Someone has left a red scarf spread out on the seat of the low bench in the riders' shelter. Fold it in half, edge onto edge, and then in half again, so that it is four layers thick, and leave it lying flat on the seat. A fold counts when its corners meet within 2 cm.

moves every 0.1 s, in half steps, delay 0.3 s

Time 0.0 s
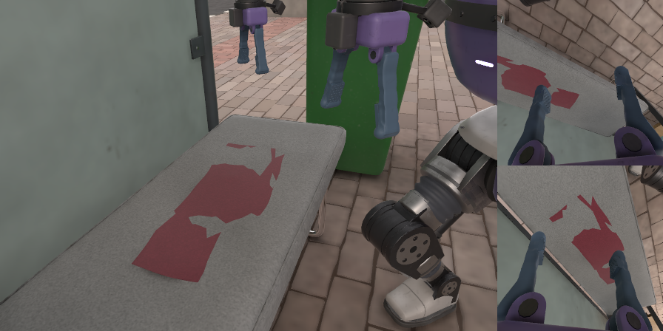C529 R501553459500600500537500407100e553465510 L533547358500600500537500407100e575498290

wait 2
R500498500e501500502 L500498500e497504499
Re499502503 Le497508499
Re499504503 Le495512498
Re500506504 Le495516498
Re500506504 Le493520499
Re500506504 Le492522498
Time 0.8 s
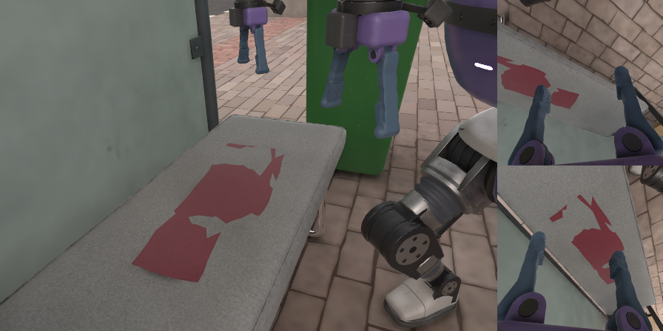C529 R501553459500600500537500407100e553465511 L533547358500600500537500407100e575499290

Re500508504 Le490524499
Re502510503 Le490526499
Re502510503 Le489526501
Re504510503 Le489524501
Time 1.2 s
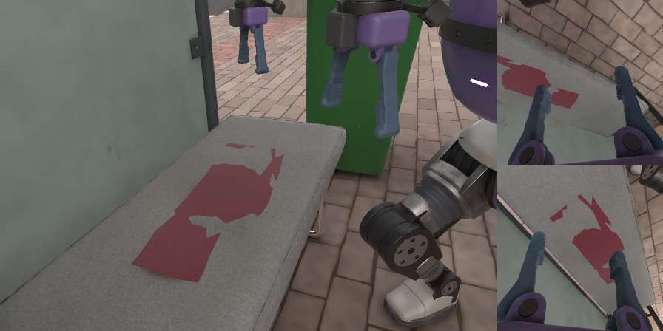C529 R500553459500600500537500407100e553466511 L533547358500600500537500407100e573503289

Re504512503 Le489524501
Re504512503 Le489524501
Re503510501 L500500500e490522503
Re503510501 Le492520502
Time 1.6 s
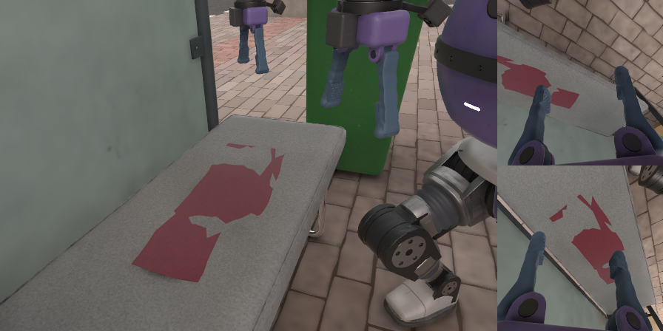C529 R500553459500600500537500407100e553469512 L533546358500600500537500407100e571509289

Re503510501 Le494516501
R500502500e503510501 Le494512501
R500502500 L500502500
Re500504500 Le498506501
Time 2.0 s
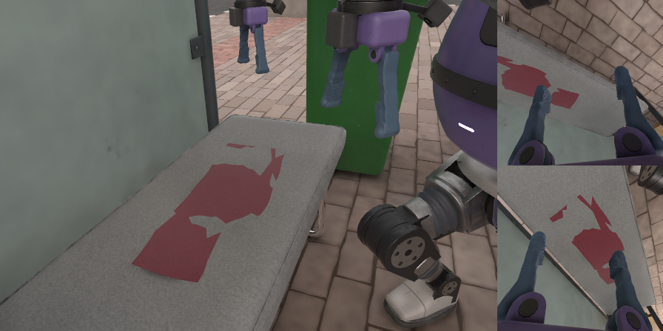C529 R501553459500600500537500407100e554471512 L533547358500600500537500407100e569514290

hold
hold
hold
hold
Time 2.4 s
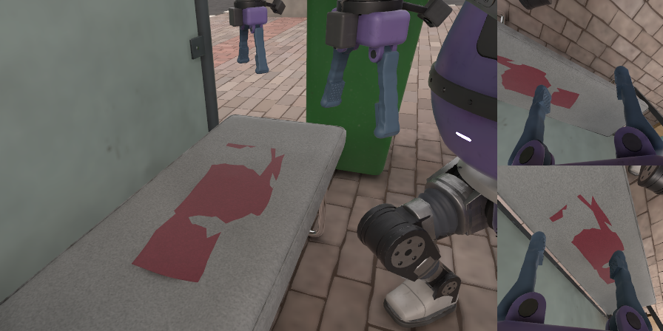C529 R500553459500600500537500407100e555472513 L533547358500600500537500407100e568515290

R508506477496516500487
R515510457493530499473
R518510451491534500500
R517512449490536499481
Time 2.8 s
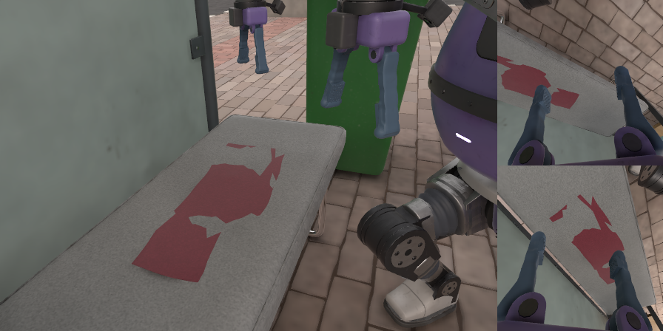C529 R501553459500600500535500406100e555472513 L533547358500600500537500407100e568516290

R517512449490536499500
R515510450491536500492
R517510449491536500500
R517510449490534499500
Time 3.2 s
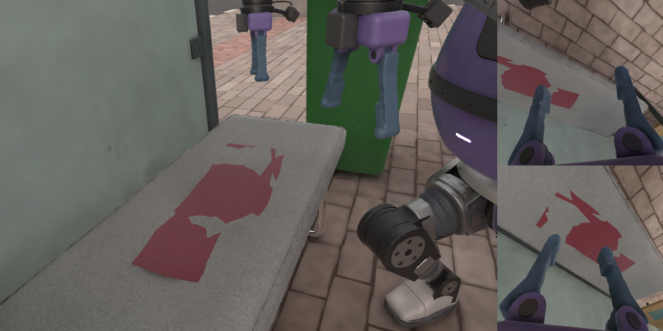C529 R505556448500600493509493401060e553479512 L533547358500600500537500407100e568516290

R515510450488534500500
R516510454491534500500
R509506472496520500500
hold
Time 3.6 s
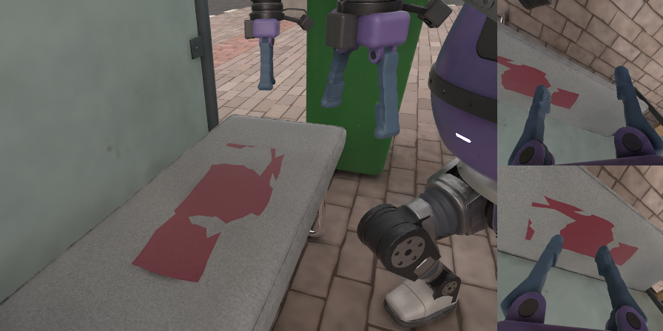C529 R508558436497599486482486403053e552487511 L533547358500600500537500407100e568516290

hold
hold
R493520532502500499500
R485540563503500498500
R481552577506500499500
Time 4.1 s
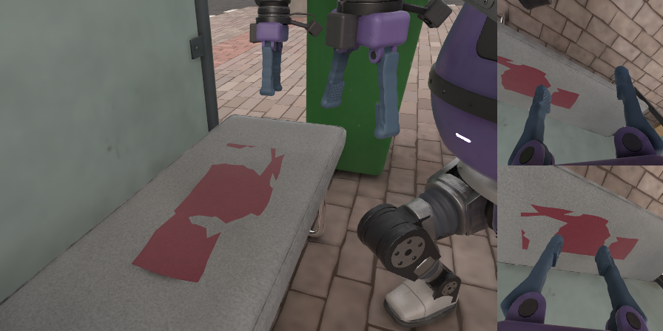C529 R510559431495599484470483406053e551493510 L533547358500600500537500407100e568516290

R478556579508500498500
R480562578508500498500
R480566575506500499500
R484572569506500499500
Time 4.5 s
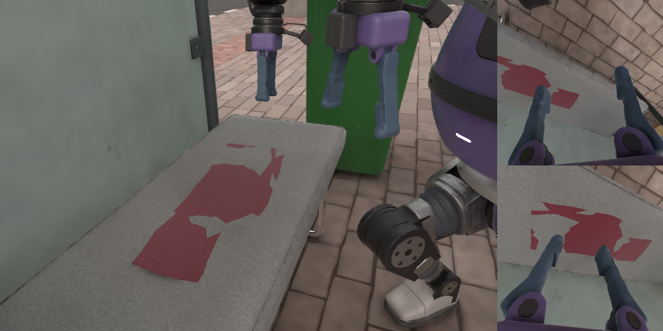C529 R507566442496599486470486406053e553485512 L533547358500600500537500407100e568516290

R484578562508500498500
R487586551508500498500
R490588540506500499500
R492584527506500499500
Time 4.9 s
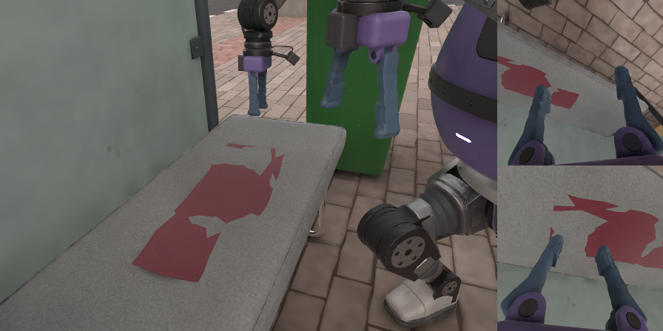C529 R503579457497600491470490405053e554486512 L533547358500600500537500407100e568516290

R495576516507500501500
R498560508507500501500
R499544503
R498532501
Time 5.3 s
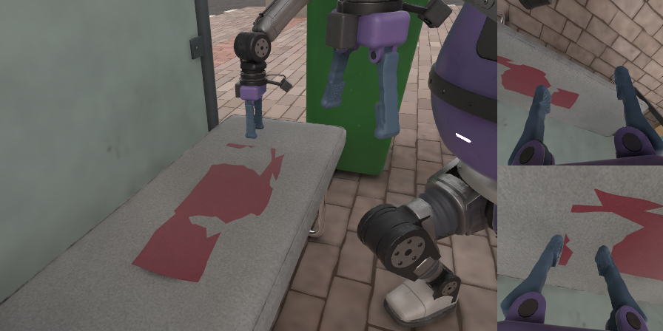C529 R501598468499600495470495405053e555500509 L533547358500600500537500407100e568516290

R500522500
R500510500
hold
hold
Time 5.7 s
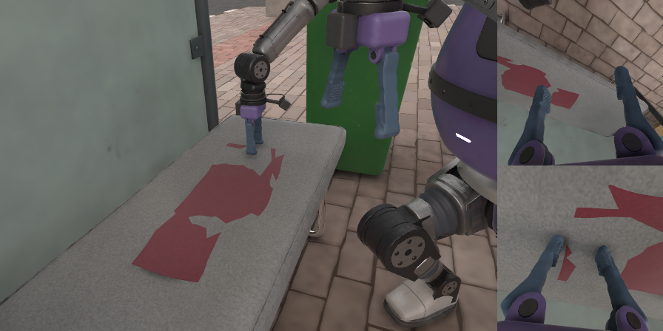C529 R500611470500600499470499405053e555510506 L533547358500600500537500407100e568516290

R500510500502502499492
R500510500502502499486
hold
R501510502502500499485
hold
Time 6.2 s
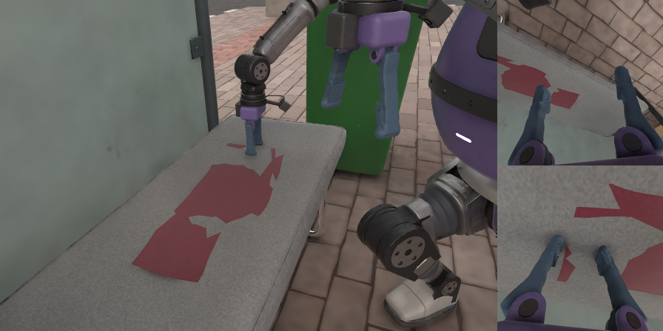C529 R500612469499600498470498405052e555510506 L533547358500600500537500407100e568516290

R504510507502500499494
hold
R506510506502500499494
hold
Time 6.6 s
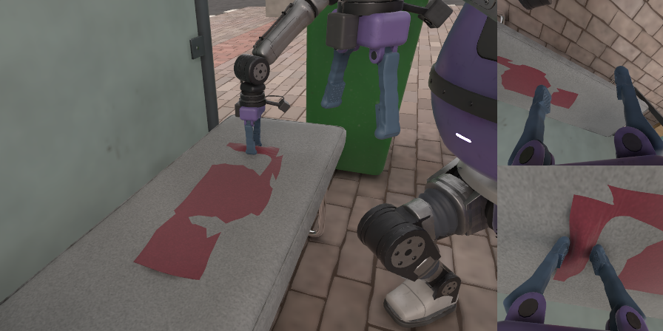C529 R500612469499600498470498405034e555510506 L533547358500600500537500407100e568516290

R505508504503500498492
hold
R503506505502500499492
hold
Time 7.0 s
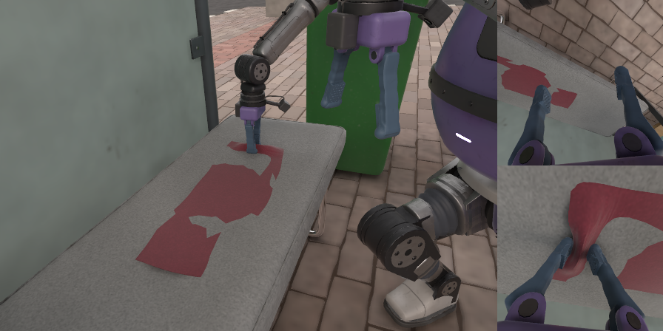C529 R500612469498600497470497405024e555510506 L533547358500600500537500407100e568516290

R503504505502500499495
R503502505502500499495
hold
R500500500
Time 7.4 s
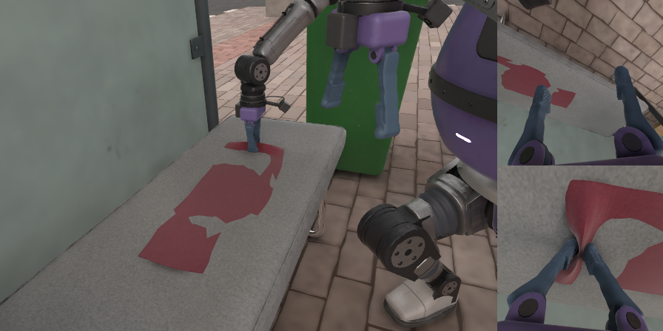C529 R500612469499600498470497405009e555510506 L533547358500600500537500407100e568516290

hold
R500500500
hold
hold
hold
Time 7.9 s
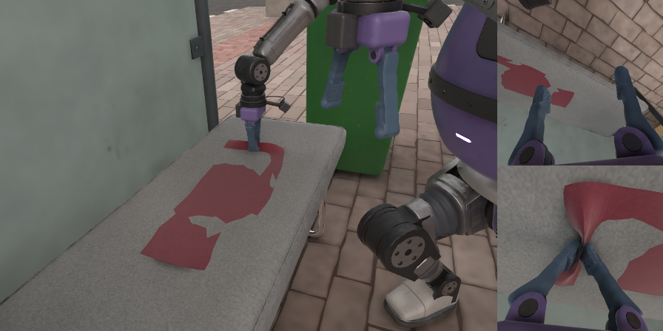C529 R500612469499600498470498405003e555510506 L533547358500600500537500407100e568516290

R498472492
R495444482
R488426466
R482422448
R479426434
R474432425
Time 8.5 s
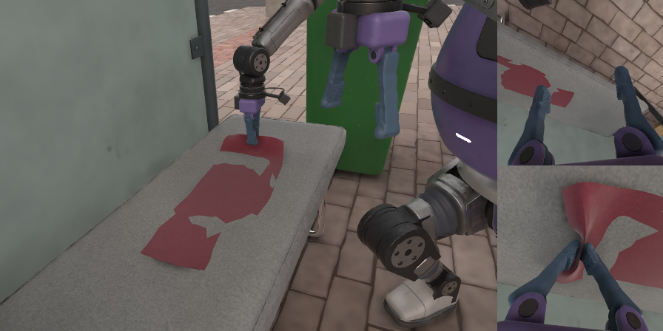C529 R499604467499600499470498405003e555507507 L533547358500600500537500407100e568516290

R472444417
R471454411
R469464405
R468472403
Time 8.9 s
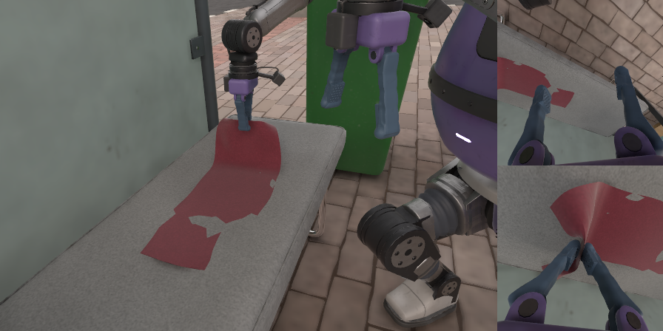C529 R494588451499600498470498405003e551506505 L533547358500600500537500407100e568516290

R466482402502500499500
R466490402
R466498400e452530415
R466506400
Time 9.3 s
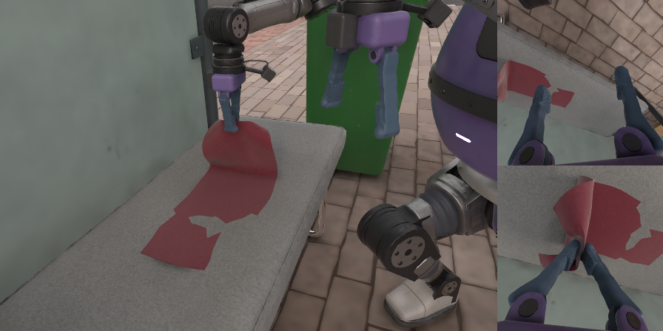C529 R487580430499600499470499405003e542518493 L533547358500600500537500407100e568516290

R467516401
R468526403
R469536407
R470544409
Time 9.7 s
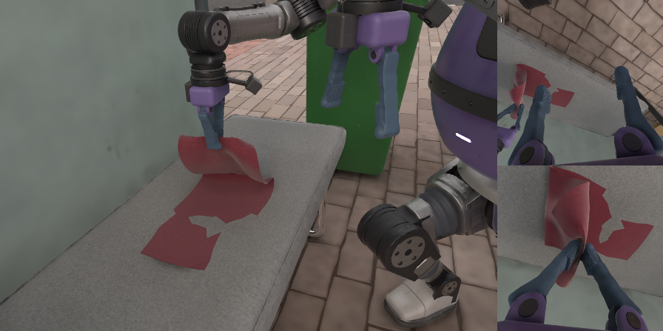C529 R480580411500600499470499405003e531526473 L533547358500600500537500407100e568516290

R472556417
R474568425
R478572441501500502500
R485572458
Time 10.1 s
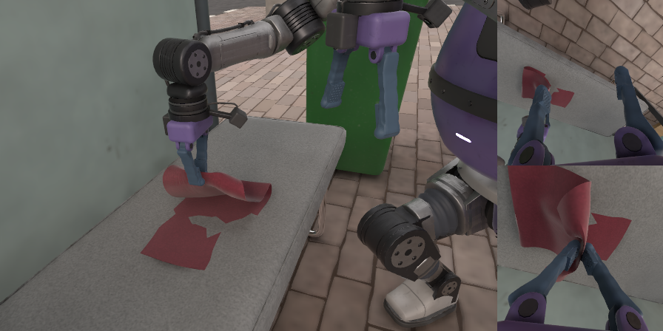C529 R473588390500600500470500405003e525530451 L533547358500600500537500407100e568516290

R490564474
R495550487
R498528497
hold
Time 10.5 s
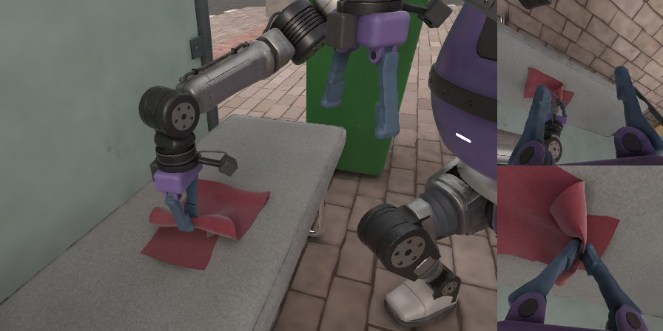C529 R469604375501600501470501405003e524530430 L533547358500600500537500407100e568516290

hold
hold
hold
hold
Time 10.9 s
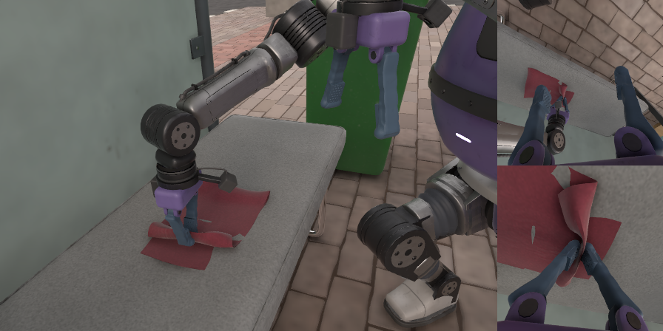C529 R468609374500600500470500405003e525530424 L533547358500600500537500407100e568516290

hold
hold
hold
R499500498500500500527
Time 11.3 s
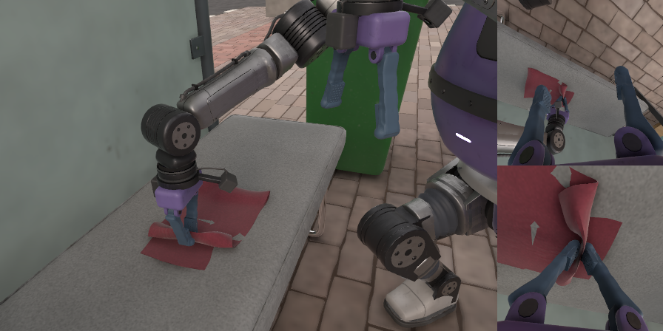C529 R468609374500600500470500405003e525530425 L533547358500600500537500407100e568516290

R497500495498500501531
R497500490490500503500
R496502484482500505500
R491500475476500507500
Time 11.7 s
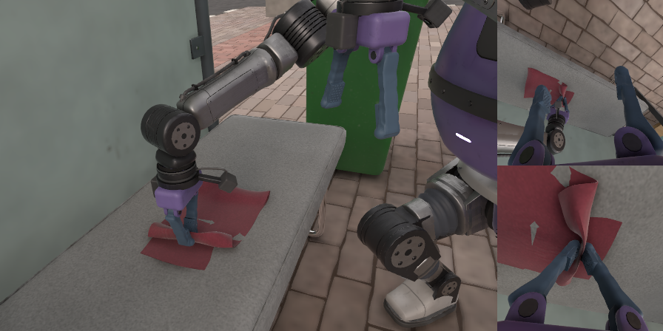C529 R468609374500600500470500405003e525530424 L533547358500600500537500407100e568516290

R489496467474500508500
R487492461474500508500
R486488459475500509500
R489484460479500507500
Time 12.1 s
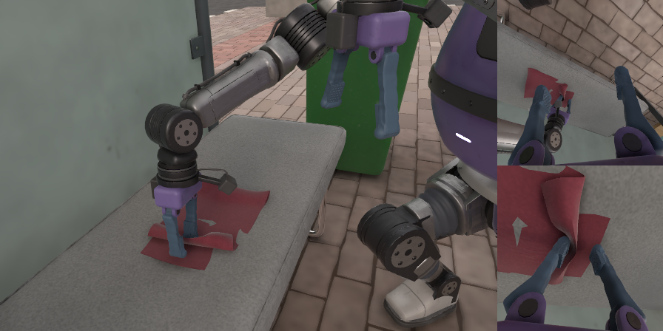C529 R466609369496599486470485406034e526532427 L533547358500600500537500407100e568516290

R490478466486500503505
R495460480497500502500e488490507
R503442498506500499511
R518428520511500496500
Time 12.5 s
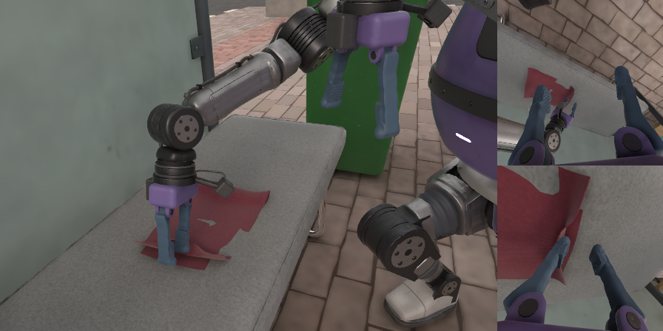C529 R464606361490595469472468410034e528534428 L533547358500600500537500407100e568516290

R531424535511500496507
R542434550513500495500
R548444560513500495506
R552454567513500495500
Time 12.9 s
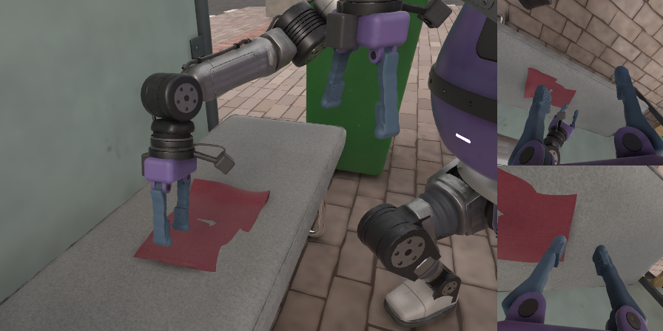C529 R466592362491596474471472408049e525531433 L533547358500600500537500407100e568516290

R556464572515500494506
R560472574514500492500
R558478575514500492507e513492568
R559484577515500494500e515488567
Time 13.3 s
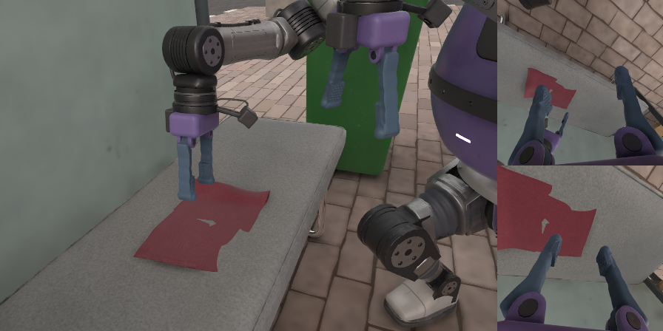C529 R477580375494598483470482406061e526532448 L533547358500600500537500407100e568516290

R561490576515500494505
R555494570513500495500
R547498559510500494500
R529500534
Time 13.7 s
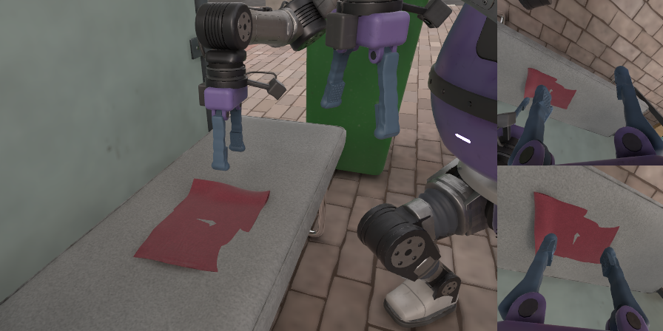C529 R490575392497600494470493405074e529530463 L533547358500600500537500407100e568516290

hold
R500500500502500499500
R500500500
R496504505500500500491
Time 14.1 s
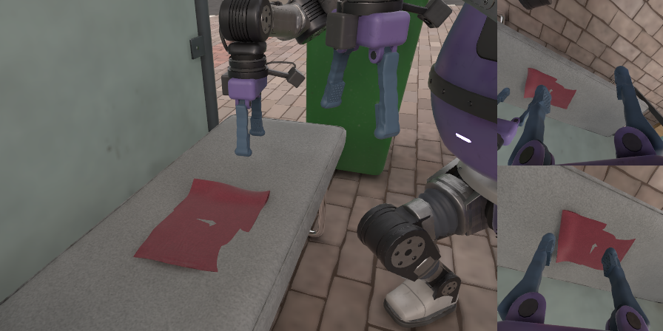C529 R498575402500600499470499405075e534529473 L533547358500600500537500407100e568516290

R475520525
R454540544500500500480
R447560553498500501500
R451574548498500501491
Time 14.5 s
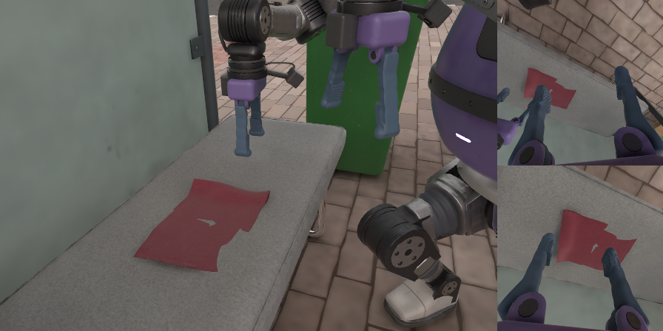C529 R497576403500600500470500405075e534529473 L533547358500600500537500407100e568516290

R462586538498500501500
R472592527498500501500
R482586517
R491576509499500503500
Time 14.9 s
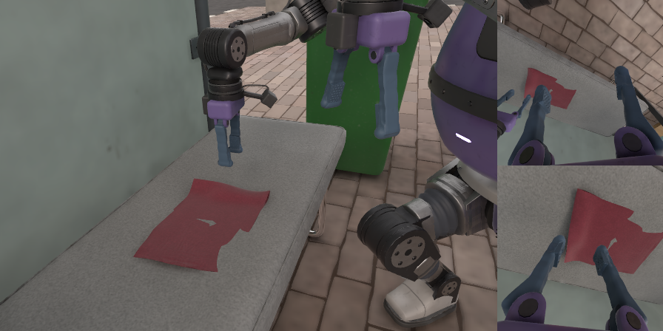C529 R487587412500600499470499405047e536528477 L533547358500600500537500407100e568516290

R497560504
R500540500498500501500
R499520498
hold
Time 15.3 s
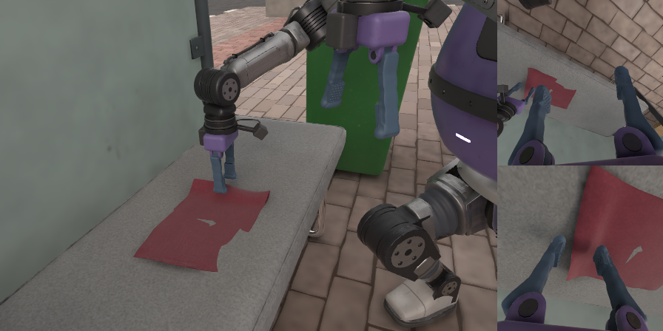C529 R483608417500600498470498405046e538533473 L533547358500600500537500407100e568516290

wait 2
R500504496500500500491
R498504492500500500481
R497504490
R498504492502500499480
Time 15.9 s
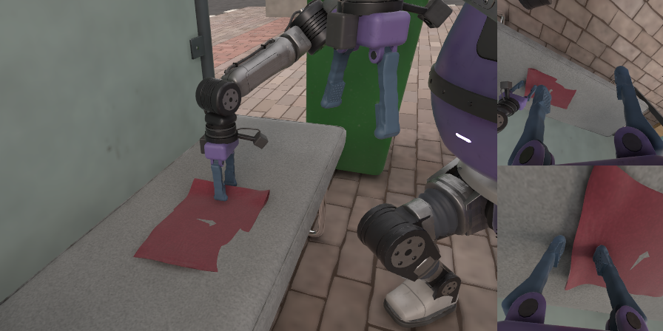C529 R483612417499600497470497405046e539535472 L533547358500600500537500407100e568516290

R498504492
R498504492502502499490
R499502489
R498502492502500499495
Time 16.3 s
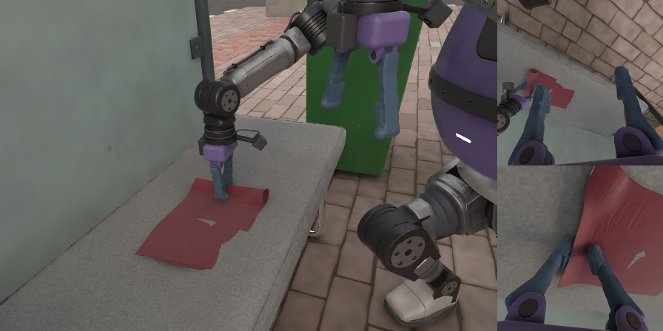C529 R482612415499600496470496405023e538535470 L533547358500600500537500407100e568516290

R498502492
R499500494
R500500496
hold
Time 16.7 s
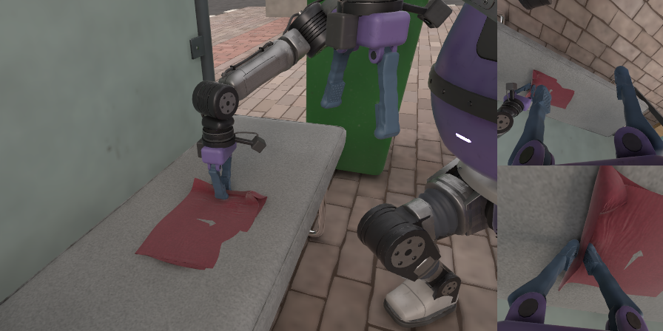C529 R481612413500600498469498405002e537535468 L533547358500600500537500407100e568516290

hold
hold
R498478492501500502500e492490507
R495454482
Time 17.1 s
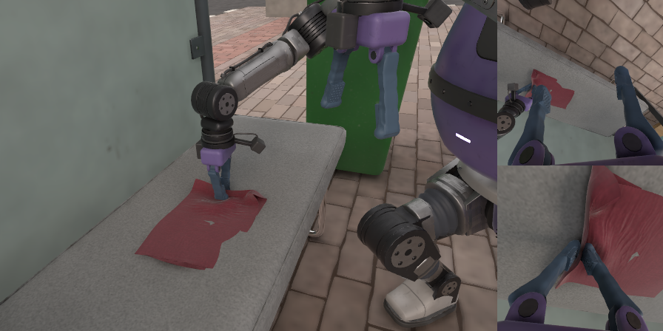C529 R481612412500600498470498405002e537536467 L533547358500600500537500407100e568516290

R488438466
R481436446
R476444429501500502500
R474458421
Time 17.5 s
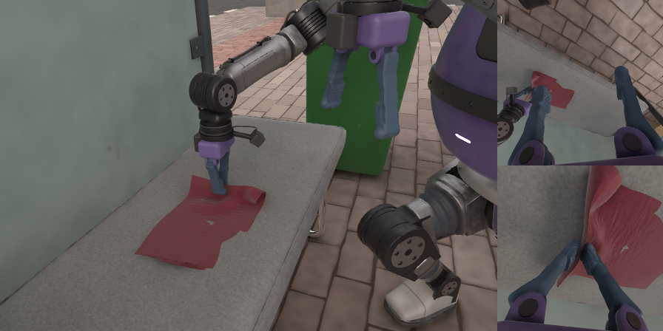C529 R480605410499600498470498405002e535534468 L533547358500600500537500407100e568516290

R473476414503500501500
R471492411
R472512413501500502500
R473528419502500503500
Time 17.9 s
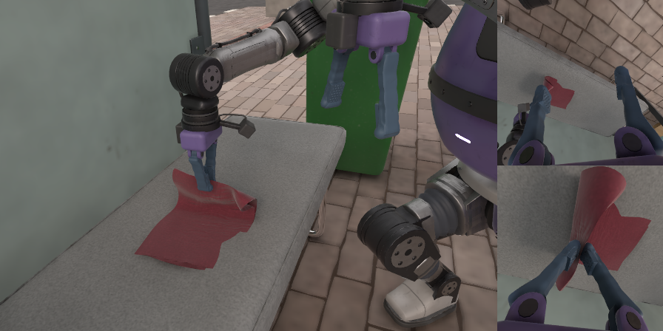C529 R475594393498600499470498405002e529532457 L533547358500600500537500407100e568516290

R479542434
R483550450
R488550470
R494540485501500502500
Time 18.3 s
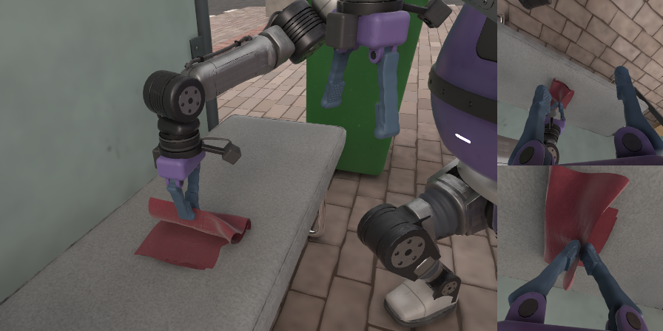C529 R470597377498600500470500405002e524531435 L533547358500600500537500407100e568516290

R498524497
hold
hold
R500500500
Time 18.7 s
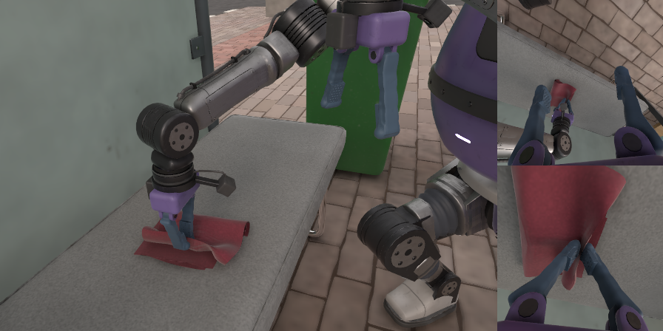C529 R467607369497600501470500405002e525528420 L533547358500600500537500407100e568516290

hold
R499502494
R498504492500500500514
R499502494
hold
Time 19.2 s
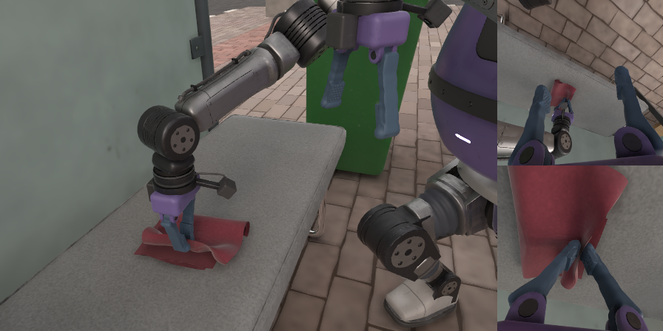C529 R467608369497600501470500405002e525529420 L533547358500600500537500407100e568516290

hold
R499500498500500500522
R495494491
R495482482500500500525
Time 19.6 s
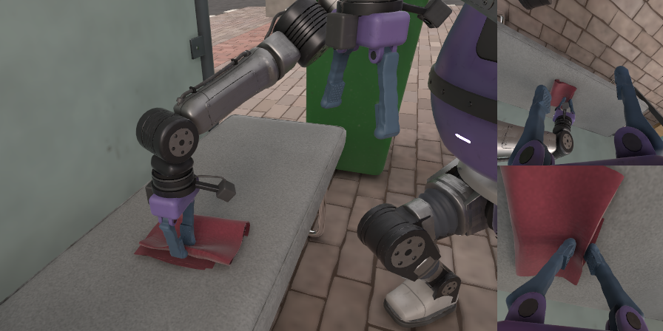C529 R467608368497600501470500405016e525528417 L533547358500600500537500407100e568516290

R500456484
R509434495500500500529
R526420501e489504561
R544412501500500500530e491504565
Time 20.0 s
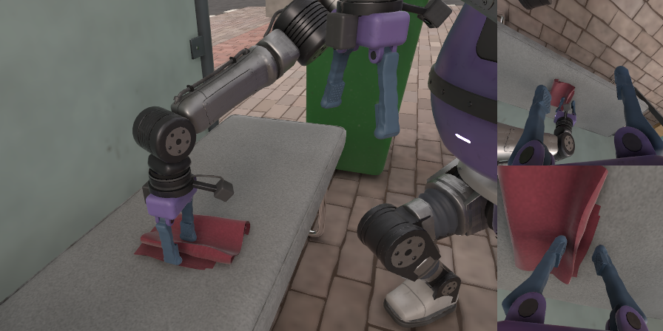C529 R466607366497600501470500405052e525526415 L533547358500600500537500407100e568516290

R562416500
R573426500
R575440499
R570456498
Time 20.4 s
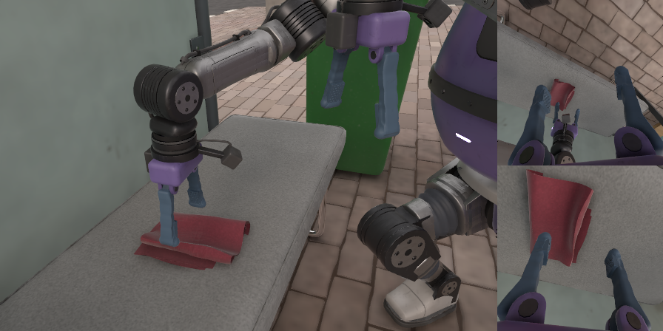C529 R471589365496600501470500405095e523527427 L533547358500600500537500407100e568516290

R543476499
hold
hold
hold
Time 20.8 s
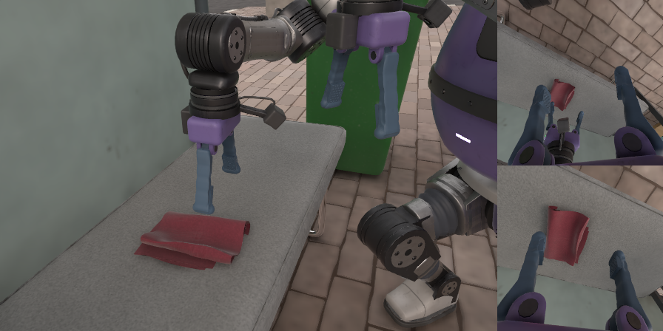C529 R485577365496600501470500405100e524531435 L533547358500600500537500407100e568516290

R474516519499500498470
R447534537499500498460
R440556541499500498460
R447572537499500498460
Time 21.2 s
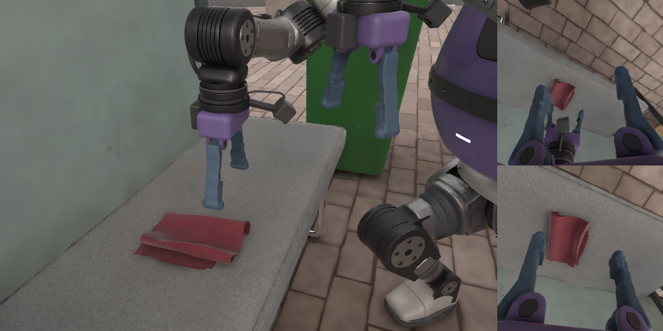C529 R489575365496600501470500405100e525531436 L533547358500600500537500407100e568516290

R458586531499500498460
R467592523499500498460
R478588514500500500460
R487578510500500500479
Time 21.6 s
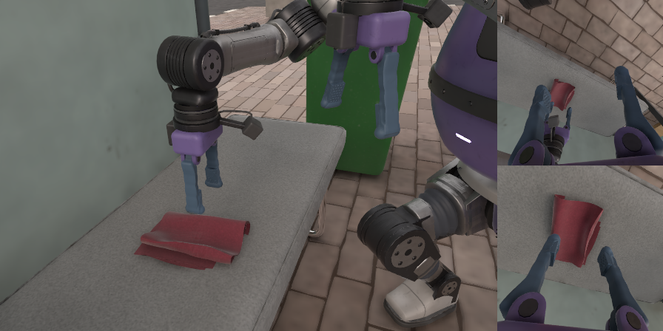C529 R477586373499600501469500405060e524531438 L533547358500600500537500407100e568516290

R493562504
R498546501
R500524500
R501508497
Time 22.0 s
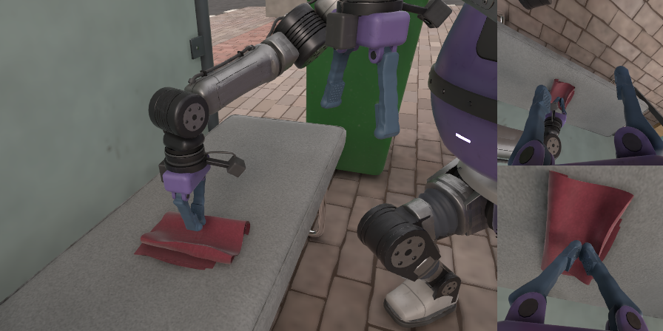C529 R472605377500600501469501405000e526532432 L533547358500600500537500407100e568516290

R497500490
R494500481
R492500474
R492500477
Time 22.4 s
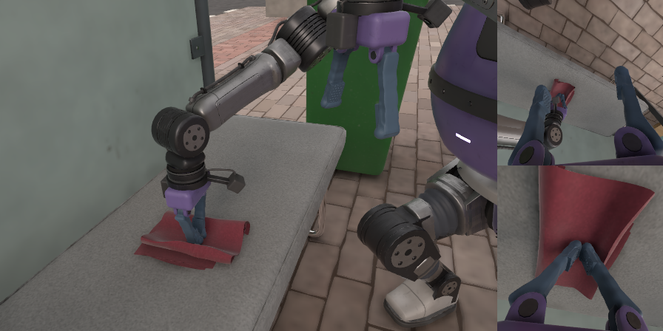C529 R471612377500600500469500405000e527533429 L533547358500600500537500407100e568516290

R497500486
hold
hold
hold
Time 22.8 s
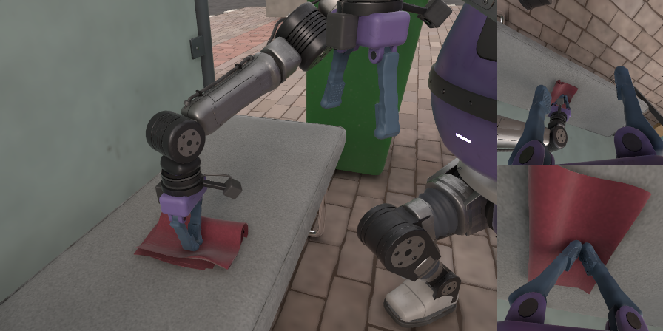C529 R470612372500600500469500405000e526531422 L533547358500600500537500407100e568516290

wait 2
R500484500
R500464500500500500528e490494526
R502446499
R506434499500500500540
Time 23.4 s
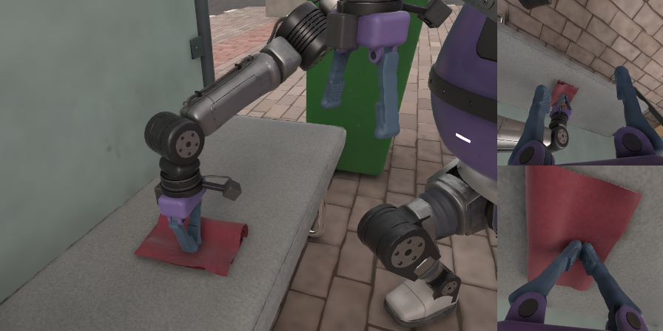C529 R470611371500600500469500405000e526531422 L533547358500600500537500407100e568516290

R519422494499500498540
R533414489499500498540
R546414483500500500540
R555422480502500499538
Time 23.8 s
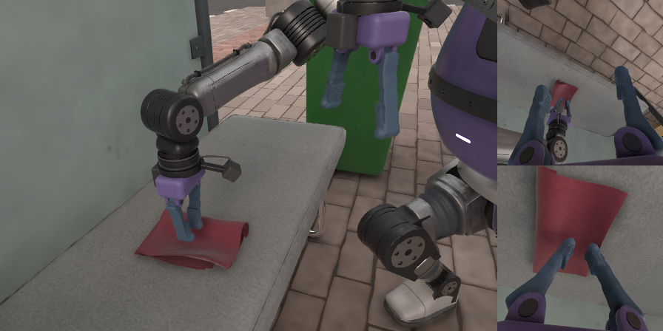C529 R470600371499600500469500405031e524530429 L533547358500600500537500407100e568516290

R559436478
R557452479
R536474487
hold
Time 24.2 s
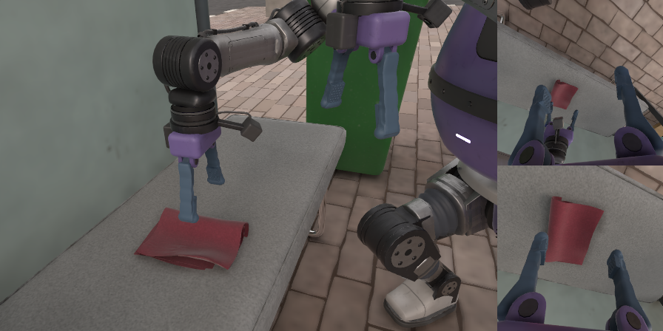C529 R480581368499600500469500405099e524530435 L533547358500600500537500407100e568516290

hold
hold
R500500500
hold
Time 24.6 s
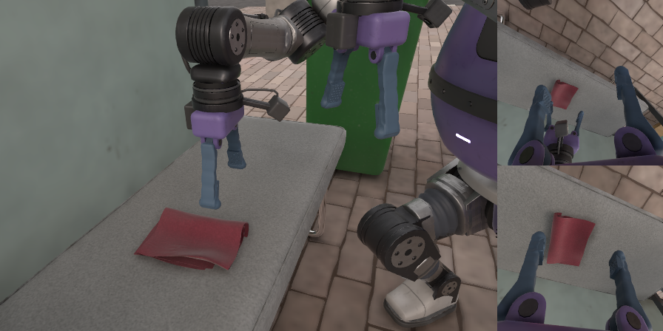C529 R488575365500600500469500405100e525531435 L533547358500600500537500407100e568516290

hold
hold
hold
hold
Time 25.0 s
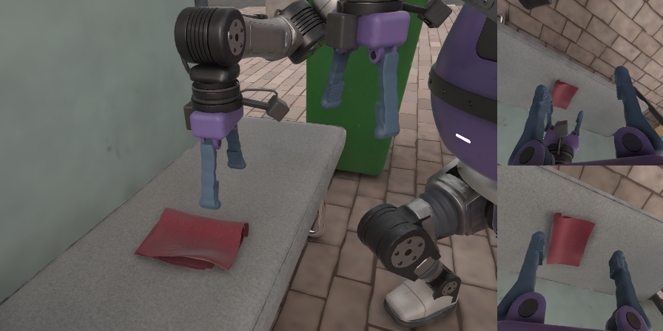C529 R488575365500600500469500405100e524531435 L533547358500600500537500407100e568516290

hold
hold
hold
hold
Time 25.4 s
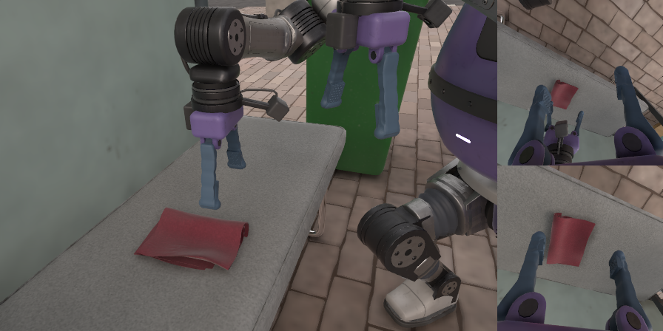C529 R488575365500600500469500405100e524531435 L533547358500600500537500407100e568516290

done
